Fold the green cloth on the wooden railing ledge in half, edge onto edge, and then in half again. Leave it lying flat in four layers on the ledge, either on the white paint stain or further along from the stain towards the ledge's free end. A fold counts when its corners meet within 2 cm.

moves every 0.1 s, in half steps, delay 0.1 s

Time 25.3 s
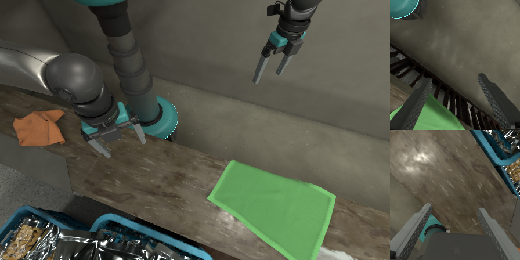C559 R458610300500600500410500457080e394541319 L559603359500600500590500543080e544545425

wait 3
Re498504499 Le500504500
R500498500e499506498 L500498500e502508501
R500498500e499508498 Le502510501
Re499510498 Le502512501
Re499510498 Le502514499
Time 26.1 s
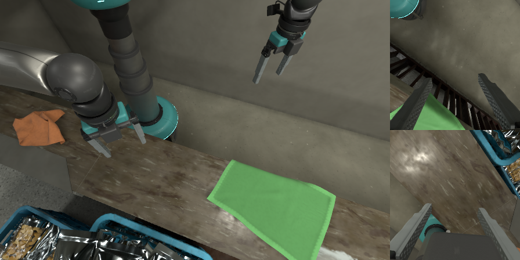C559 R458609300500600500410500457080e393543318 L559603359500600500590500543080e544547425

Re499512498 Le502516499
Re499514498 Le502518499
Re499516498 Le502520499
Re499518498 Le503524497
Re499520496 Le503524497
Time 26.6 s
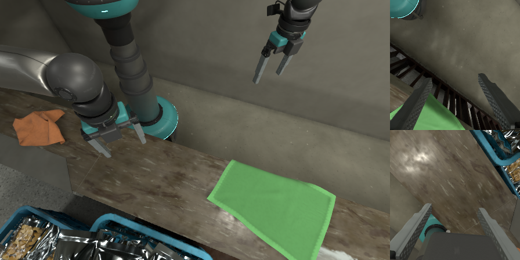C559 R458609300500600500410500457080e393547318 L559603359500600500590500543080e545552424

Re499520496 Le504526495
Re499520496 Le504526495
Re501522498 Le502528494
R500498500e501520498 Le502526494
Re502518499 Le502526492
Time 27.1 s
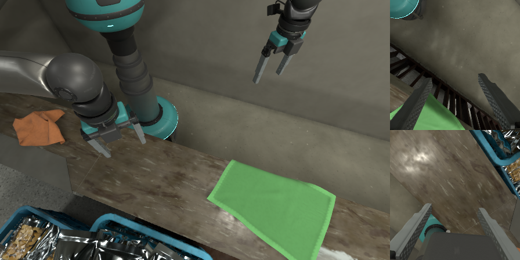C559 R458609300500600500410500457080e393553317 L559603359500600500590500543080e546560423

Re502520499 Le502526492
Re502518499 Le502524492
Re502520499 Le503526490
R501500498e504522499 L498500499e501528490
Re504518499 Le501522490
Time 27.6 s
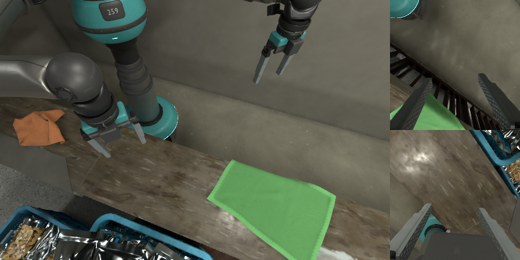C559 R458609300500600500410500457080e393557316 L559603359500600500590500543080e546565422

Re502514499 Le502514494
Re502516499 Le503510497
Re504518499 Le504506499
Re506520500 Le504506499
Re506522500 L500500500e503506497
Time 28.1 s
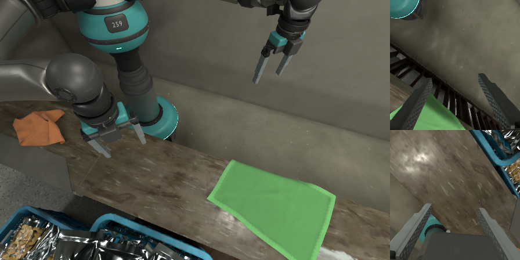C559 R458609300500600500410500457080e394563316 L559603358500600500590500543080e547570420

Re506522500 Le502504499
Re508520500 Le502504501
Re508518500 L500502500499500502500e499504498
Re508518502 Le499506498
Re508520502 Le497508497
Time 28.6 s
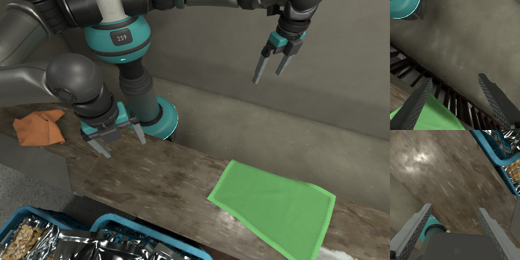C559 R458609300500600500410500457080e395569316 L559603359499600500590501543080e547571419

Re508520502 Le497508497
Re508516502 Le497506497
Re506512502 Le496502499
R500502500e506510502 L500502500e498502499
Re506510502 Le498502499
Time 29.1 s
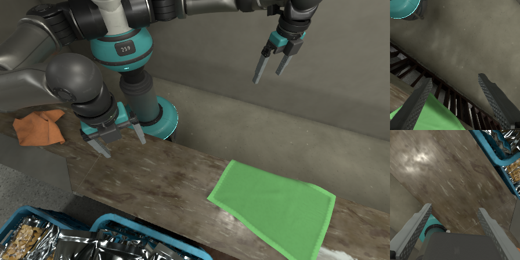C559 R457609300500600500410500457080e397573317 L559603359499600500591501543080e546572419

hold
Re504506501 Le498502499
R501502498
L500502500
R500500500
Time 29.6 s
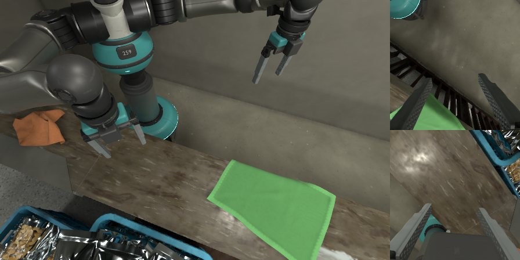C559 R458609300500600500410500457080e398574317 L559603359499600500590500543080e546573419

hold
hold
R525504495492498498500e512488503
R555508489483494493500e523476507
R586512484476490489500e539476510
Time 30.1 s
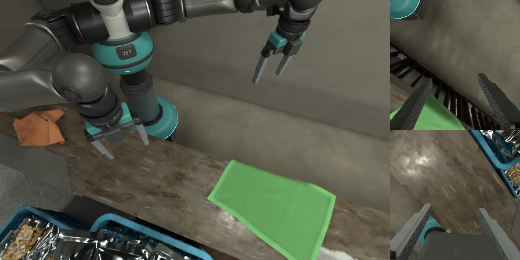C559 R463610299503600494411500455080e400572318 L559603359499600500590500543080e546573418

R605518477471488485500e553490510
R614524475470488483500
R616528476472488481500
R613532477474488482500
R611536479474488484500
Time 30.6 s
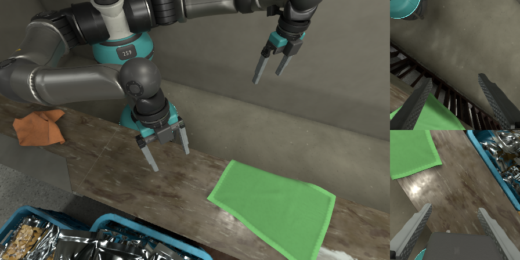C559 R490616293517595472415500447080e413572320 L559603359500600500590500543080e546573418

R611540479476490482500
R609542478478490483500
R607550478480490484500
R602556480481492486500
R582548483485494487500
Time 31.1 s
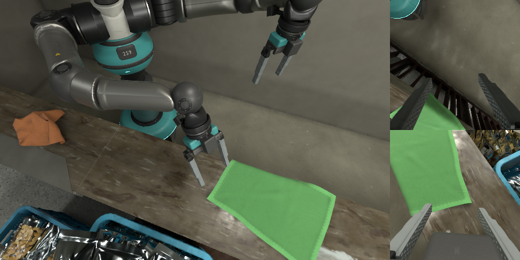C559 R519627287533584456421500439080e432580327 L559603359500600500590500543080e546573418

R558536488490496491500
R529520492493498494500
R511508499
R500502500500500500500
hold
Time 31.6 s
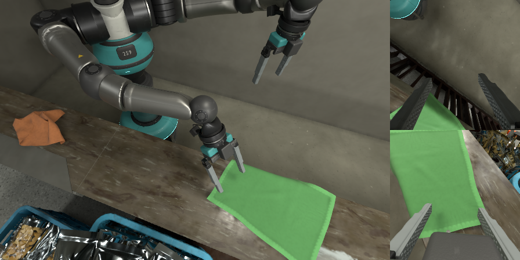C559 R530634285538579452422500437080e443586335 L559603359500600500590500543080e546573418

hold
R500516500
R501532498
R500542500
R500542500
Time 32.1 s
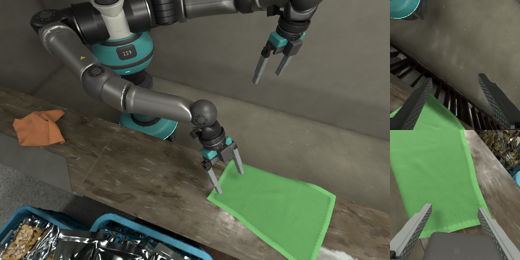C559 R530639285538579452422500437080e443588335 L559603359499600500590500543080e546573418

R500536500
R500526500
R500516500
hold
hold
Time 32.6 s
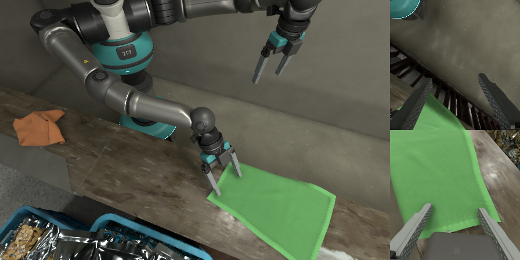C559 R530645285539579452422500437080e443592336 L559603359500600500590500543080e546573418

R491510495502496501500 L493504494500502500460
R482510490502492501500 L483506489501506498460e498492499
R468510482501490502500 L469508478501512498460e496486499
R458510479501488502500 L456512472500516500460e495484494
R452510477502484501500 L444518464500520500500e495490482
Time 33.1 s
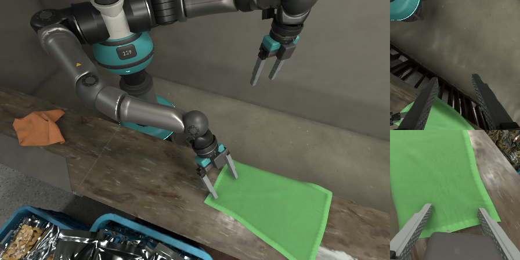C559 R526645283542578454426500432080e438592331 L554605356501600500593499537054e545571418

R450510479501482502500 L437520460500522500500e495498475
R447510480501484502500 L429522458499524502500e493500467
R449510481501486502500 L428524455499524502500
R447510482501488502500 L424526454500524500500
R446510484501488502500 L423526452500526500500
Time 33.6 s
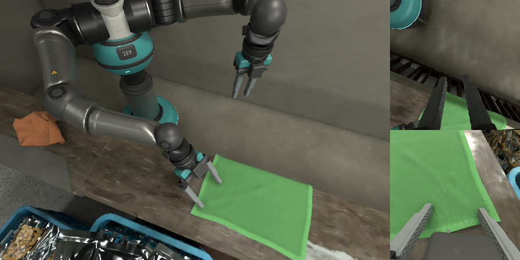C559 R512645277549578461438500422080e419592321 L534611343500600500599500514027e543570408

R443510489503490503500 L419526451500528500500
R440510492503490503500 L415526448500528500500
R439510496501492502500 L415528448500528500500e472502440
R440512499501492502500 L417530448499526502500e468500440
R439512501501492502500 L421530451499524502500
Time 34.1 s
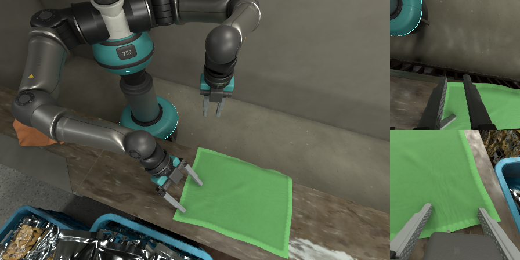C559 R498644276552578466446500416080e403592317 L511619330500600500599500488027e536571391

R439510501503494503500 L426530455500522500500
R443512502503496503500 L433530459498520499500
R447512503 L440532463498516501500
R448512505501498502500 L449530468499512502500
R450512506 L454530472500508500500
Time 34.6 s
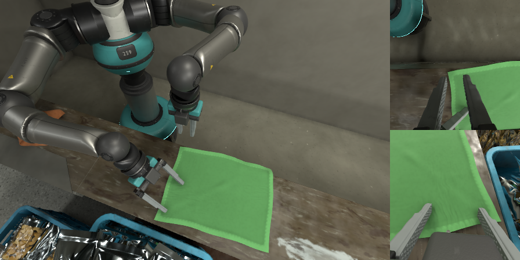C559 R484644276554578468449500414080e389592316 L493627319500600500596500471027e526575378

R458512506503498505500 L465526477500506500500
R469512505 L477520487500504500500
R480510504 L490510493
hold
hold
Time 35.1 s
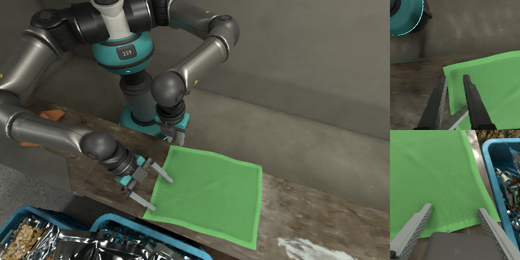C559 R478644277554578468450499413080e383592317 L487631316500600500595500468027e522577374

hold
R496500501
R496488499
R497474497501506502500 L498502499
R496462493501518502500 L496504499500498500500
R491462481505542506500 L494506498500496500500
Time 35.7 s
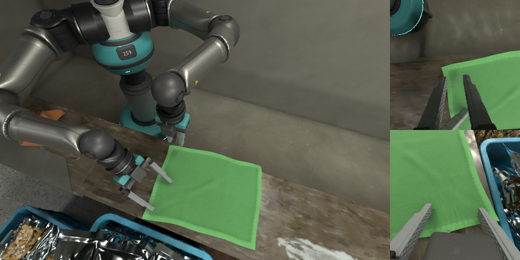C559 R478641277551579467447500415080e384589317 L487632316500600500595500468027e522577374

R484466470508564509500 L494506498500496500500
R481476467510570509500 L494506498500496500500e495492496
R480486469510568507500 L492506498500496500500e495494496
R482492470508566507500 L492504498500494500500
R486494471509562505500 L494506498
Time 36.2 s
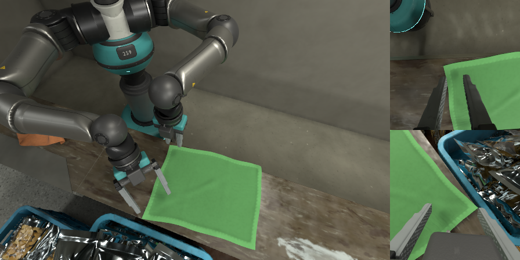C559 R473634269522585453409500458080e398583316 L485633315500600500596500472027e521576373

R488496478508550502500 L494504498500498500500
R490498485506536502500 L496504499500498500500
R494500492502518501500 L498502499
hold
R500500500500500500500
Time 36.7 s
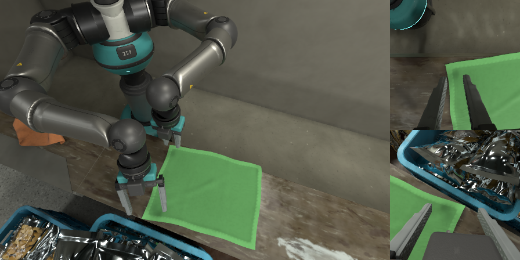C559 R471633265504588453400500492080e406582317 L484634315500600500597500474027e521577372

hold
hold
R500510500500500500460 L498510501
R500520500500498500460 L497520503500498500500
R498530499500498500460 L497530503
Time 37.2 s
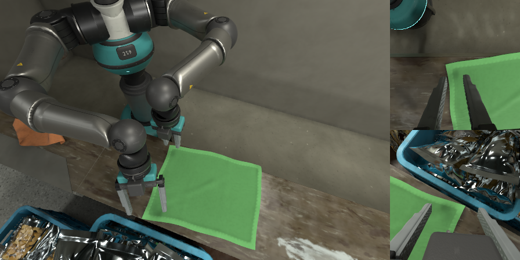C559 R471635265504588453400500492075e406583317 L484636315500600500597500474027e521578372

R498534501500498500460 L497534503
R499534502500498500467 L498534501
R500530500 L498530501500498500500
R500526500 L500524500
R500520500 L500520500
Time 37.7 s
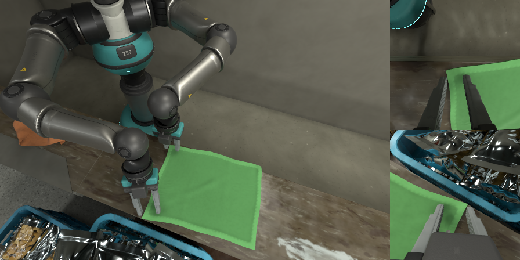C559 R470643265504588453401499490030e406587317 L483644316500600500597500476027e521582372

R500516500 L500516500
R500510500 L500510500
hold
R500510500
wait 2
R500510500502500501495 L500506500500500500495
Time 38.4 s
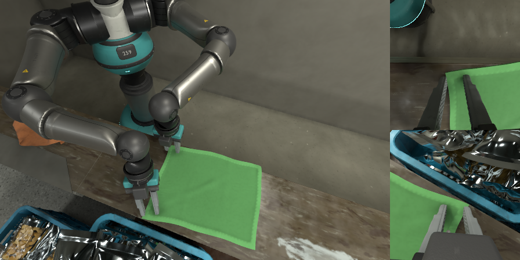C559 R470645265504588453400500490028e405587317 L483646316500600500597500476027e521583372

hold
R498508499502500501495 L500504500500500500495
R498508501502500501495
R498508501501500502495 L500506500502500501495
R498508499501500502495
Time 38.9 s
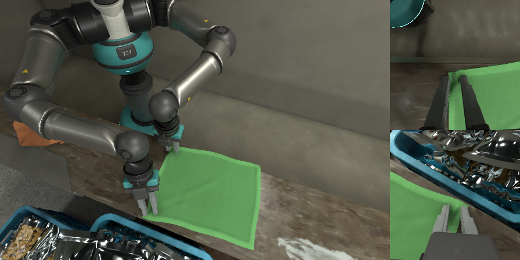C559 R471645265505588453400500490016e405587317 L484646315501600500597499476013e521583372

R498508499502500501495 L498506499502502501496
R498508499502500501496
R498508499500500500497 L498506501499500502497
R498508499499500502497
L499506502500500500497
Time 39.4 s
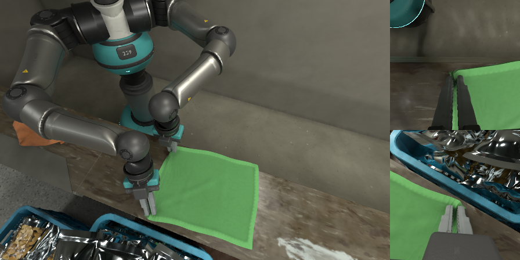C559 R471645265505588452401500490005e405587317 L483646315500600499597500476006e522583372

R496508499502500501497
L500506500502500501500
hold
hold
L499506502500500500505
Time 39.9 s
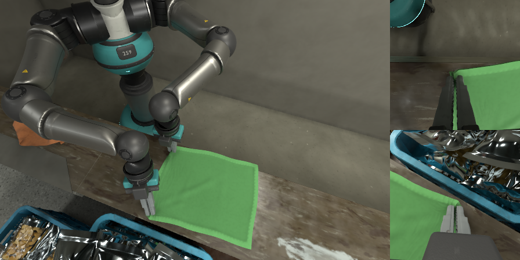C559 R471645265505588453401501490003e405587317 L483646315500600499597500476004e521583372

R498508501501502502505
hold
hold
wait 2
R489504501 L493500502
R480496504 L482494505
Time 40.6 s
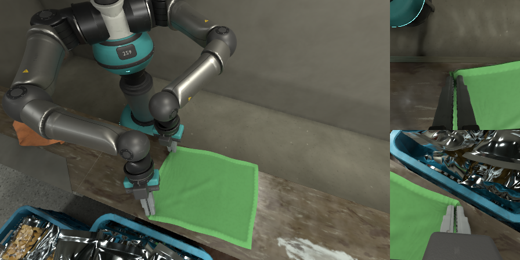C559 R471645265505588453400500490003e406587317 L483646315500600499597500476004e522583372

R462488508 L466488509
R450482512 L452484513
R433484515 L433486515
R415490519 L415492519e462486474
R390496526 L393496524502502501500
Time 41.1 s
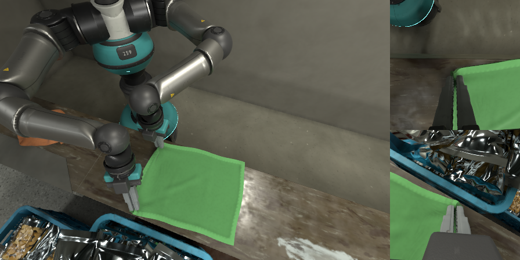C559 R455641269504588453400500490003e388585316 L468643319500600499597500476004e516581368

R372498531 L374496529
R365498533502502501500 L365496533
R367498533 L367498531
R383496528 L385498528
R408494521 L410496521
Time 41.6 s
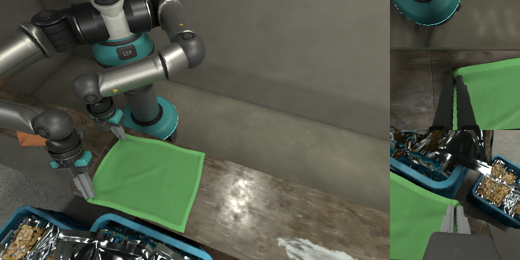C559 R423641276504588453400500491003e360585324 L436642327501600500597499475004e498580359

R453486511 L455486512
R500476500 L500474500e501478502
R552452486 L553450489
R588430478 L590428479
R603422476 L603424476
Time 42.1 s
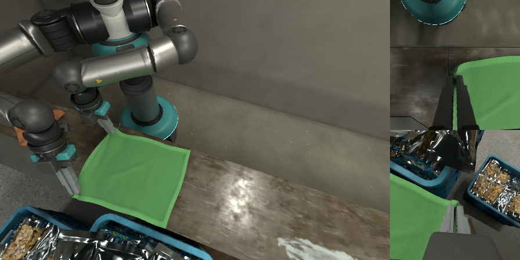C559 R421632277504588453400500491003e354583328 L435634327500600500597500475004e493576358

R599428477 L599428477
R594442478 L594442480
R596460479498500499500 L596460480
R593498482 L594498484
R588532486e583502489 L589530487
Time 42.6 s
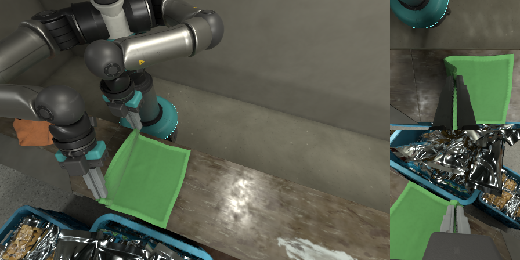C559 R451618271503588453400499491003e385575318 L464619321500600500597500475004e513571368

R569550491 L571550492
R550548494 L551550496
R526532497 L526530497
L508510500
hold
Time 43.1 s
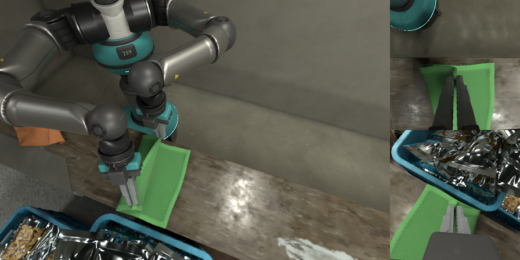C559 R462627269504588453400499491003e396578317 L476628320500600500597500475004e520576371

hold
hold
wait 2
R515512492 L515512492
R530526482 L530526482
R545540476 L545540476e510514507
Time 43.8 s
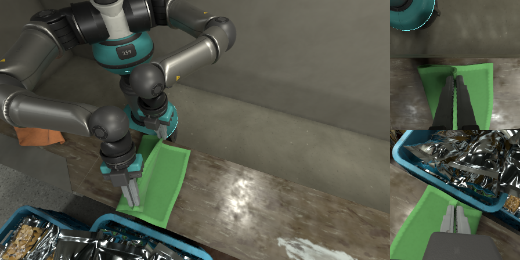C559 R465630267503588453400499491003e400579317 L479631318500600500597500475004e520578372

R548544473 L549544475
R542542479 L543542482
R531534486498500499500 L531536488
R517522492 L518522495
R509514497 L509514498
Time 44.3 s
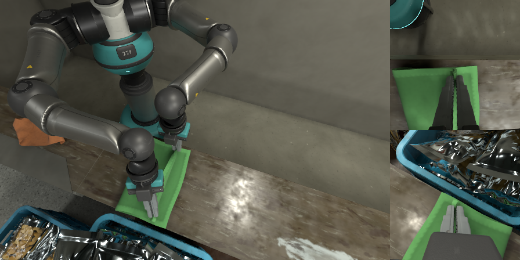C559 R474639263503588453400499492003e411584318 L488641314500600500597500475004e522582373

L504506499
R500502500
L500500500
hold
R500500500500500500529 L500500500500502500526
hold
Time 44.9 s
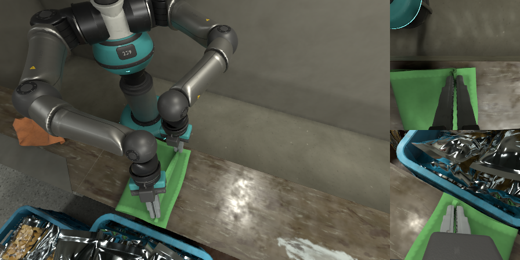C559 R475641263504588453400500491003e412585318 L489642314500600500597500475004e522583373

hold
hold
hold
hold
hold
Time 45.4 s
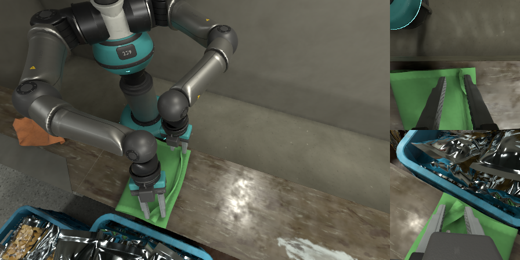C559 R475641263504588453400500491032e412585318 L489642314500600500597500474030e522583373

R505498497 L504498499
R514494496 L513494498
R526482495 L523482494
R533468493 L530468490
R529458492 L534456491
R520456496502504501500 L535454494501504498500
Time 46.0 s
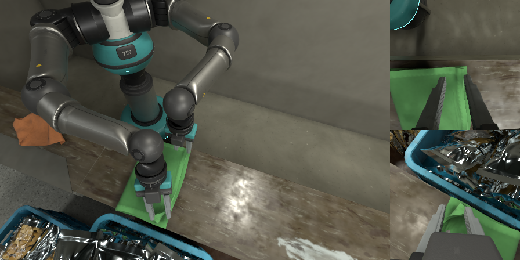C559 R481636261504588453400500491032e420583321 L495637312500600500597500474030e523580374

R502468507506518500500 L535464496505518497500
R482484518511532499500 L534480500507536496500
R467494526517546499500 L531490501510554495500
R461494532522560496500 L533490501513566491500
R459498534523568492500 L532492503515576486500e481486486
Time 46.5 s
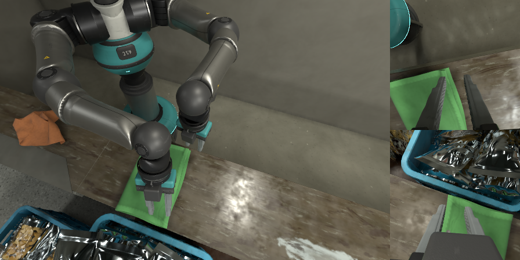C559 R478630265493593464402500519032e427579324 L504630312504600506584500445030e521577372

R457500531524574488500 L532492503515584484500e486484492
R462500524524574484500 L532492503511584483500e498484501
R470500516522570483500 L532492503510580482500
R475502505518564482500 L532492503505574483500
R485504495514560481500 L533490501503568484500
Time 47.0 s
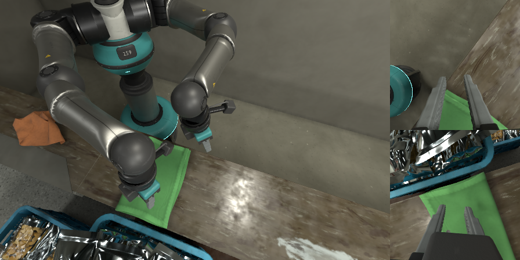C559 R468629272490599492435500576032e427579324 L513628312526596506524500403030e521574373

R486508492510558482500 L535490502501564484500
R488510490508556481500 L533490501499564483500
R489510488506556479500 L533490501496564484500e541490546
R494510486505558476500 L533490501494566486500e543490552
R495514482501558477500 L533490501494566486500e545496559
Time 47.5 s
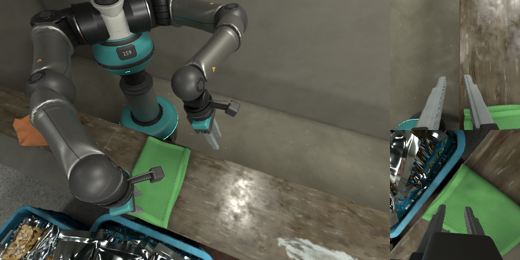C559 R465631270505600501479500598032e420581321 L521625313537592488469500405030e529572381

R498516479500554479500 L530490503493562488500e544504563
R499512481499544483500 L525492501492550491500e535504556
R501510484498532487500 L518494501493536494500
R501506490498518491500 L508496500497520497500
hold
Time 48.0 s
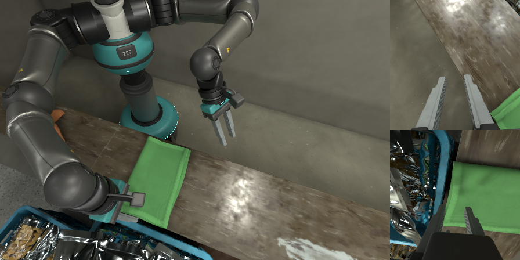C559 R464635264523597494525500597032e405586317 L528623313534586462425500434030e539572397

hold
hold
R500514506
R503528511
R503536511
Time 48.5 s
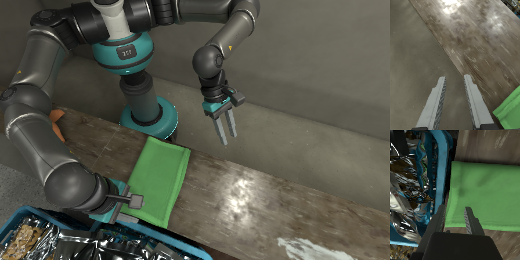C559 R464638265523597494526500597032e404588317 L528623313533586462425500434030e539572397

R503536509
R500532506
R499524502
R500514500
R500508500
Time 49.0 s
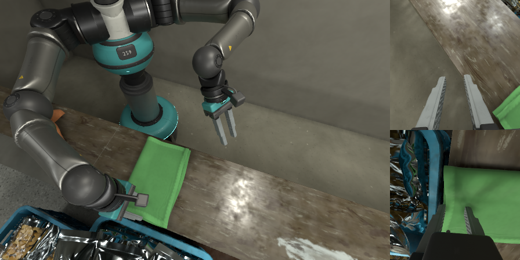C559 R465645267524597493526500597032e402592317 L528623313533586462425500434030e539572397

hold
hold
R503506509
R505506518
R504506516
hold
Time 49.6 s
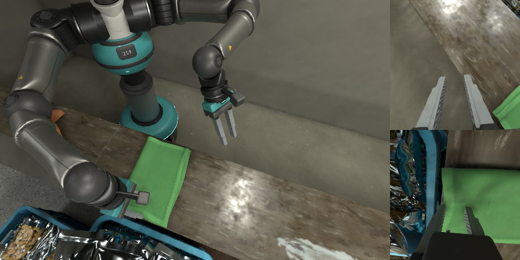C559 R465645268524597493526500597032e401592317 L528623313533586462425500434030e539572397

hold
hold
R499506502502500501495
hold
R499506502499500502495
hold
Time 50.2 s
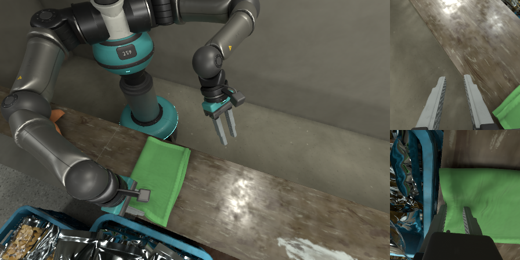C559 R466645269524597494526500597024e401592317 L528623313533586462425500434030e539572397

R500506500500500500495
hold
R498506499502500501495
hold
R498506499499500502496
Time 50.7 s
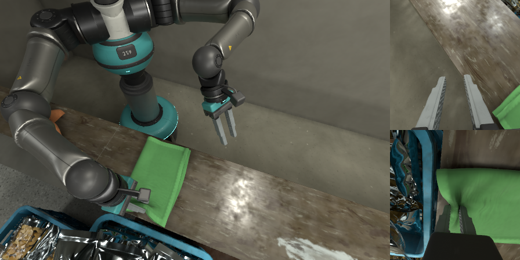C559 R466645269524597494526500597014e401592317 L528623313533586462425500434030e539572397

hold
R500506500500500500497
hold
R498506499502500501497
hold
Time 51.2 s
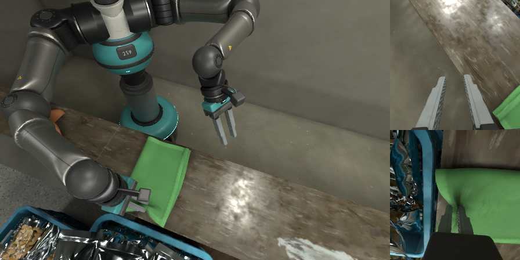C559 R466645269524597493526500597007e401592317 L528623313533586462425500434030e539572397

hold
R500506500499500502500
hold
hold
R499500502
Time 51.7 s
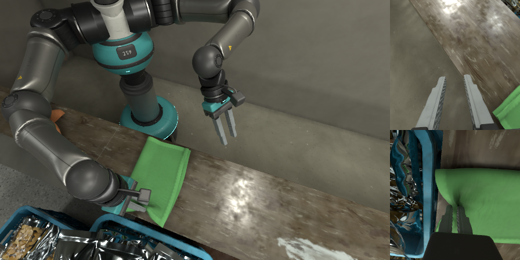C559 R466645269523597493526500596007e401592317 L528623313533586462425500434030e539572397

R500492506
R506474523
R512454543
R519442564
R522442582
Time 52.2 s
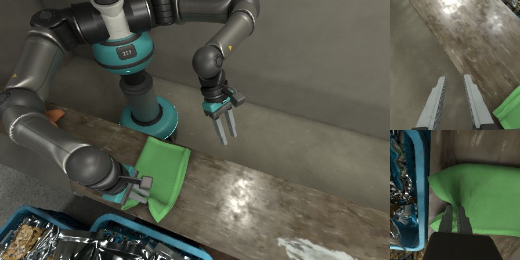C559 R468636278523597493526501597007e398589316 L528623313533586462425500434030e539572397

R524456588
R524474587
R519502570
R512520550
R507520527
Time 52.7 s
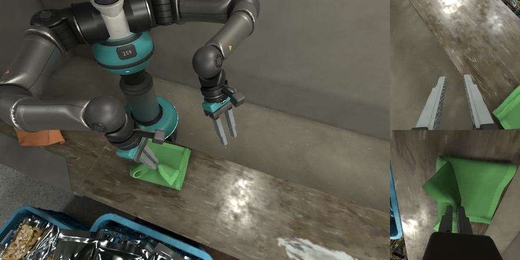C559 R473631297523597493526501596007e396587316 L528623313533586462425500434030e539572397

hold
hold
hold
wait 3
R501502502
R504506514
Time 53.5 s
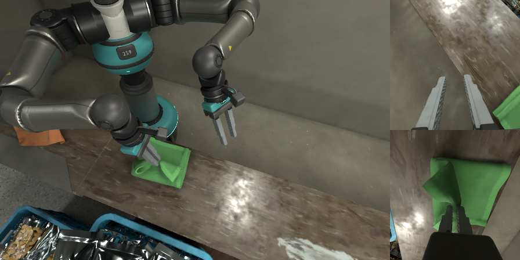C559 R474633299523597493526500596007e396588316 L528623313533586462425500434030e539572397

R508512528
R511520539
R512524543
R510524536
R507522525
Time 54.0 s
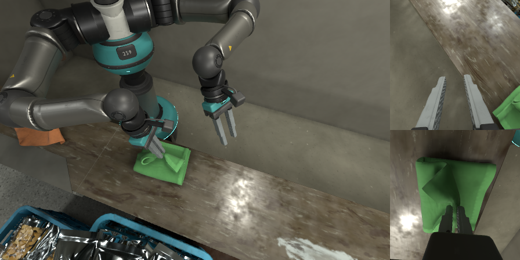C559 R476637308523597493526501596007e397591316 L528623313533586462425500434030e539572397

R502518513
R501512504
hold
hold
hold
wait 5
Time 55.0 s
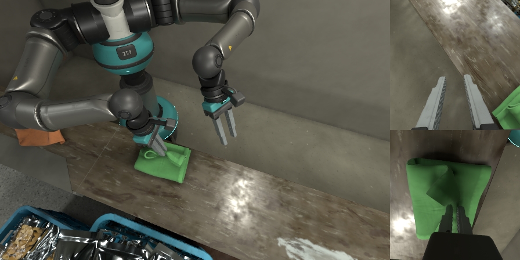C559 R477640310523597493526501596007e397593316 L528623313533586462425500434030e539572397

hold
hold
R500502500500500500525 L502500501500500500486
hold
L500500500
R500500500
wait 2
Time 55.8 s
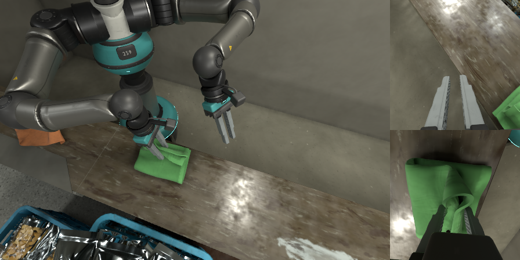C559 R477641310523597493526501596032e397593316 L529623313533586462425500434016e539572397

R501498502
R502498507
R505496512
R506486521
R508474528 L498500499
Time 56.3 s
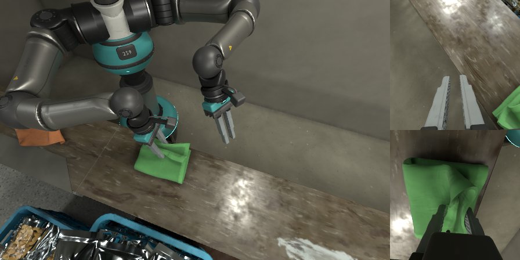C559 R477640312523597493526501596032e398592316 L529623313533586462425500434016e539572397

R507456531 L494500500
R497444530502500501500 L489500501
R467448521501500502500 L479500502
R432456511503500505500 L463500504499500498500
R398464501504500507500 L447500503
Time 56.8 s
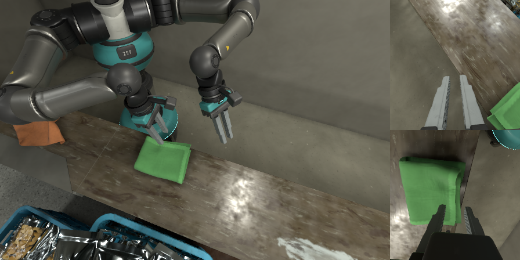C559 R476629319522597493526501597032e398587316 L526623314533586462425500434016e539572396

R375466494503500509500 L436500504498500499500
R364472489503500511500 L427502505
R362476488503500511500 L421502508
R367480492505500512500 L414504508
R376484494505498512500 L412506507
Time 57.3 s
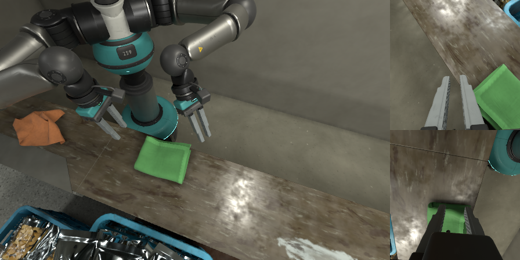C559 R439619317514599496527500596032e366583322 L506623315534585461425500434016e532570386

R385488495503498511500 L406512507500500500500
R387490495503500511500 L393516508e441492441
R388490498503500511500 L382522511
R396492498503500511500 L382524511
R417496498503500509500 L400522508
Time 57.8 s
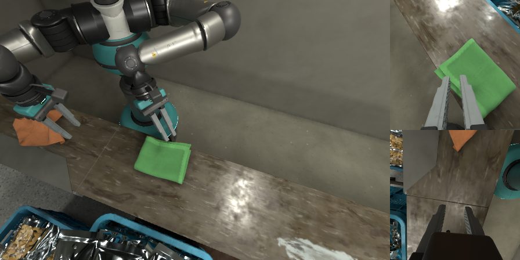C559 R411616317505600498526500597032e348583332 L480627317534585460425500434016e519569373

R442500497502500507500 L427516505
R471500500 L463508504500500500500
hold
R500500500
hold
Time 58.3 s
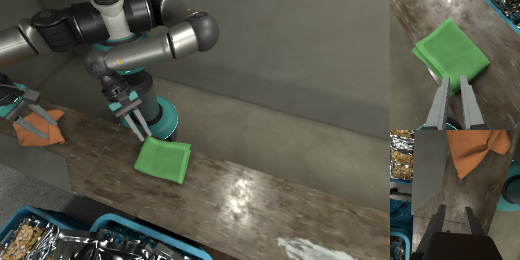C559 R397616317500600500526500597032e340583340 L464630319535585461425500434016e507570364

L500504500
L502518499500504500500
L504534499500508500500
L504546499498510499500
L504550499498508499500
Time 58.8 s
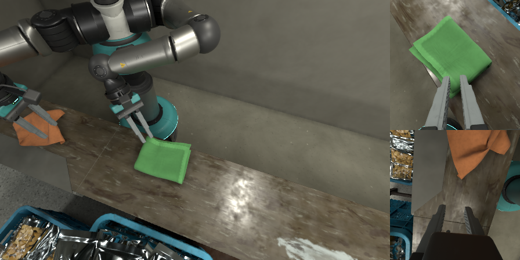C559 R397616317500600500526500597032e340583340 L464634319533585460423500436016e508573365

L502542499500504500500
L502530499500502500500
L500516500
L500508500
hold
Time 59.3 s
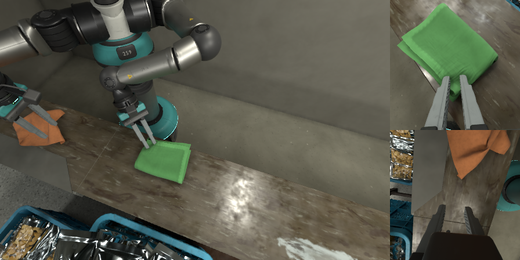C559 R397616317500600500526500597032e340583340 L465643319532585457420500440016e509578364

hold
L502504499
L514504494501500498500
L529506486497500497500
L549506477495500496500
L563506471493500494500
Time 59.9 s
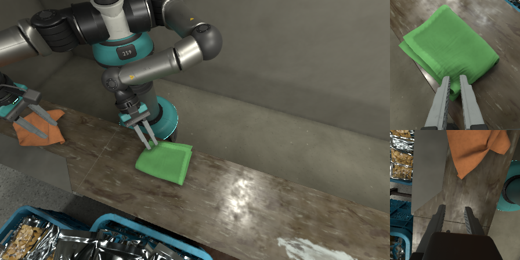C559 R397616317500600500526500597032e340583340 L468643317533584456420500440016e511578365

R501500498 L575506464492500493500
L583504460492502493500
L588504457490502491500e536496527
L593504455488502490500
L600504453486502490500
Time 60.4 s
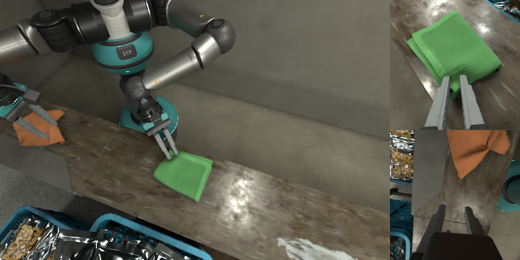C559 R397616316500600500526500597032e340583340 L489643306538577448419500441016e522577373

L604506452486502490500
L605506450487502488500
L609506449487502488500
L612506448484502489500
L611506450484502489500
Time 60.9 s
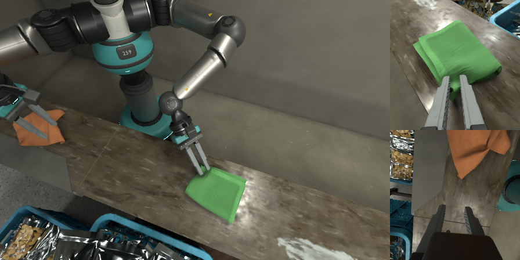C559 R397616316500600500526500597032e340583340 L516643292543565437418500443016e530581381

L607506450486502490500
L607506450486502490500
L604506454488502490500
L599506456490502493500e494520492
L592506457490500493500e488522486
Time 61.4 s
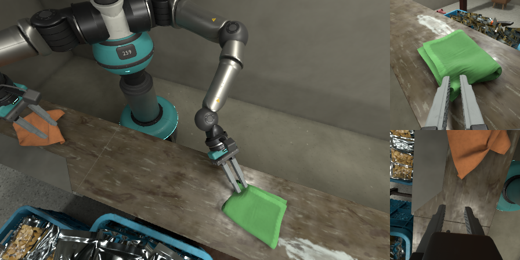C559 R397616316500600500526500597032e340583340 L544643279547552429416500445016e532586382

L587506459492500493500e483528480
L580506463493500496500e478528475
L572508467495500496500
L565508469497500497500
L560508474
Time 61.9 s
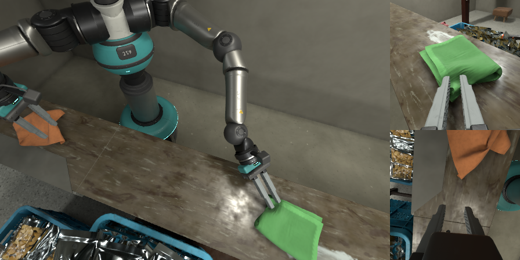C559 R397616316500600500526500597032e340583339 L564642269549544425416500446016e525593376

L546508480498498499500
L529506486
L517506492499500498500
L509506497
hold
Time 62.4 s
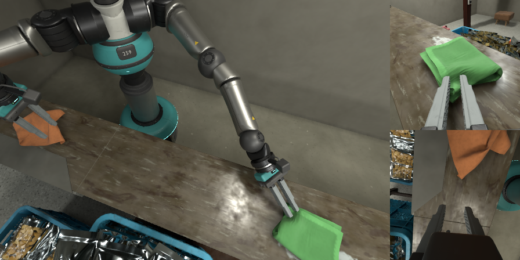C559 R397616316500600500526500597032e340583339 L573642264549542424416500446016e516600369

hold
hold
L499506502501500502529
L499500502
L499490502
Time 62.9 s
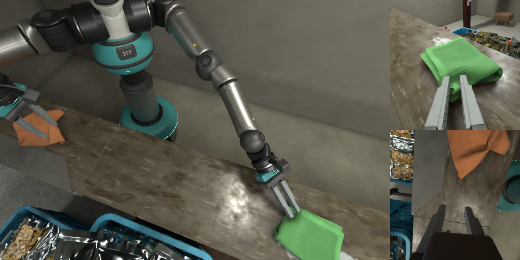C559 R397616316500600500526500597032e340583339 L574642264549542424416500446021e515600369

L496474505
L495460509502498501500
L492446514503498503500
L485440523507500506500
L475432541514500510500e550428550
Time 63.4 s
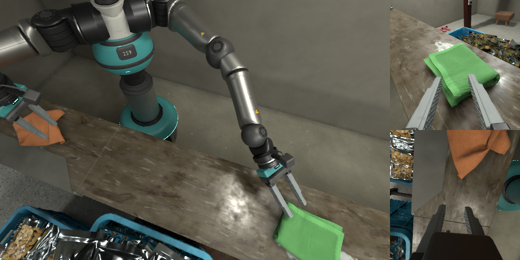C559 R397616316500600500526500597032e340583339 L572634266550543425416500445045e523590374

L467432555521500515500e543424552
L464440552523502515500
L471460541519502512500
L482478524512502508500
L493494508
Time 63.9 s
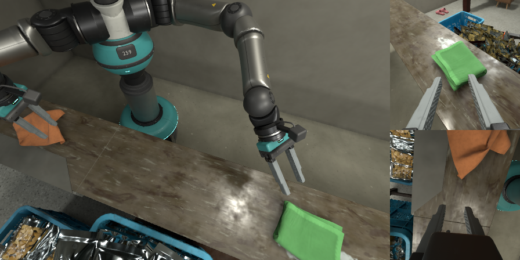C559 R397616316500600500526500597032e340583340 L565617279544560433416500445045e533572386

hold
hold
hold
hold
hold
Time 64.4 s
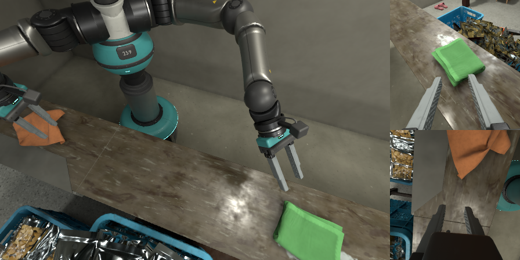C559 R397616316500600500526500597032e340583340 L564617279543562434416500446045e533572386

hold
hold
hold
hold
hold
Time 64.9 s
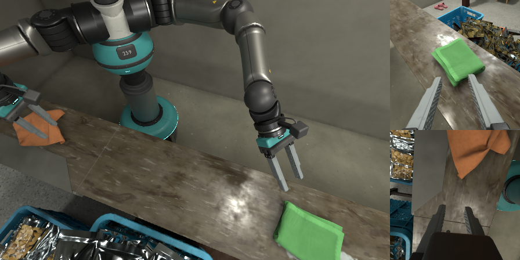C559 R397616316500600500526500597032e340583340 L564617279543562434416500446045e533572386

done
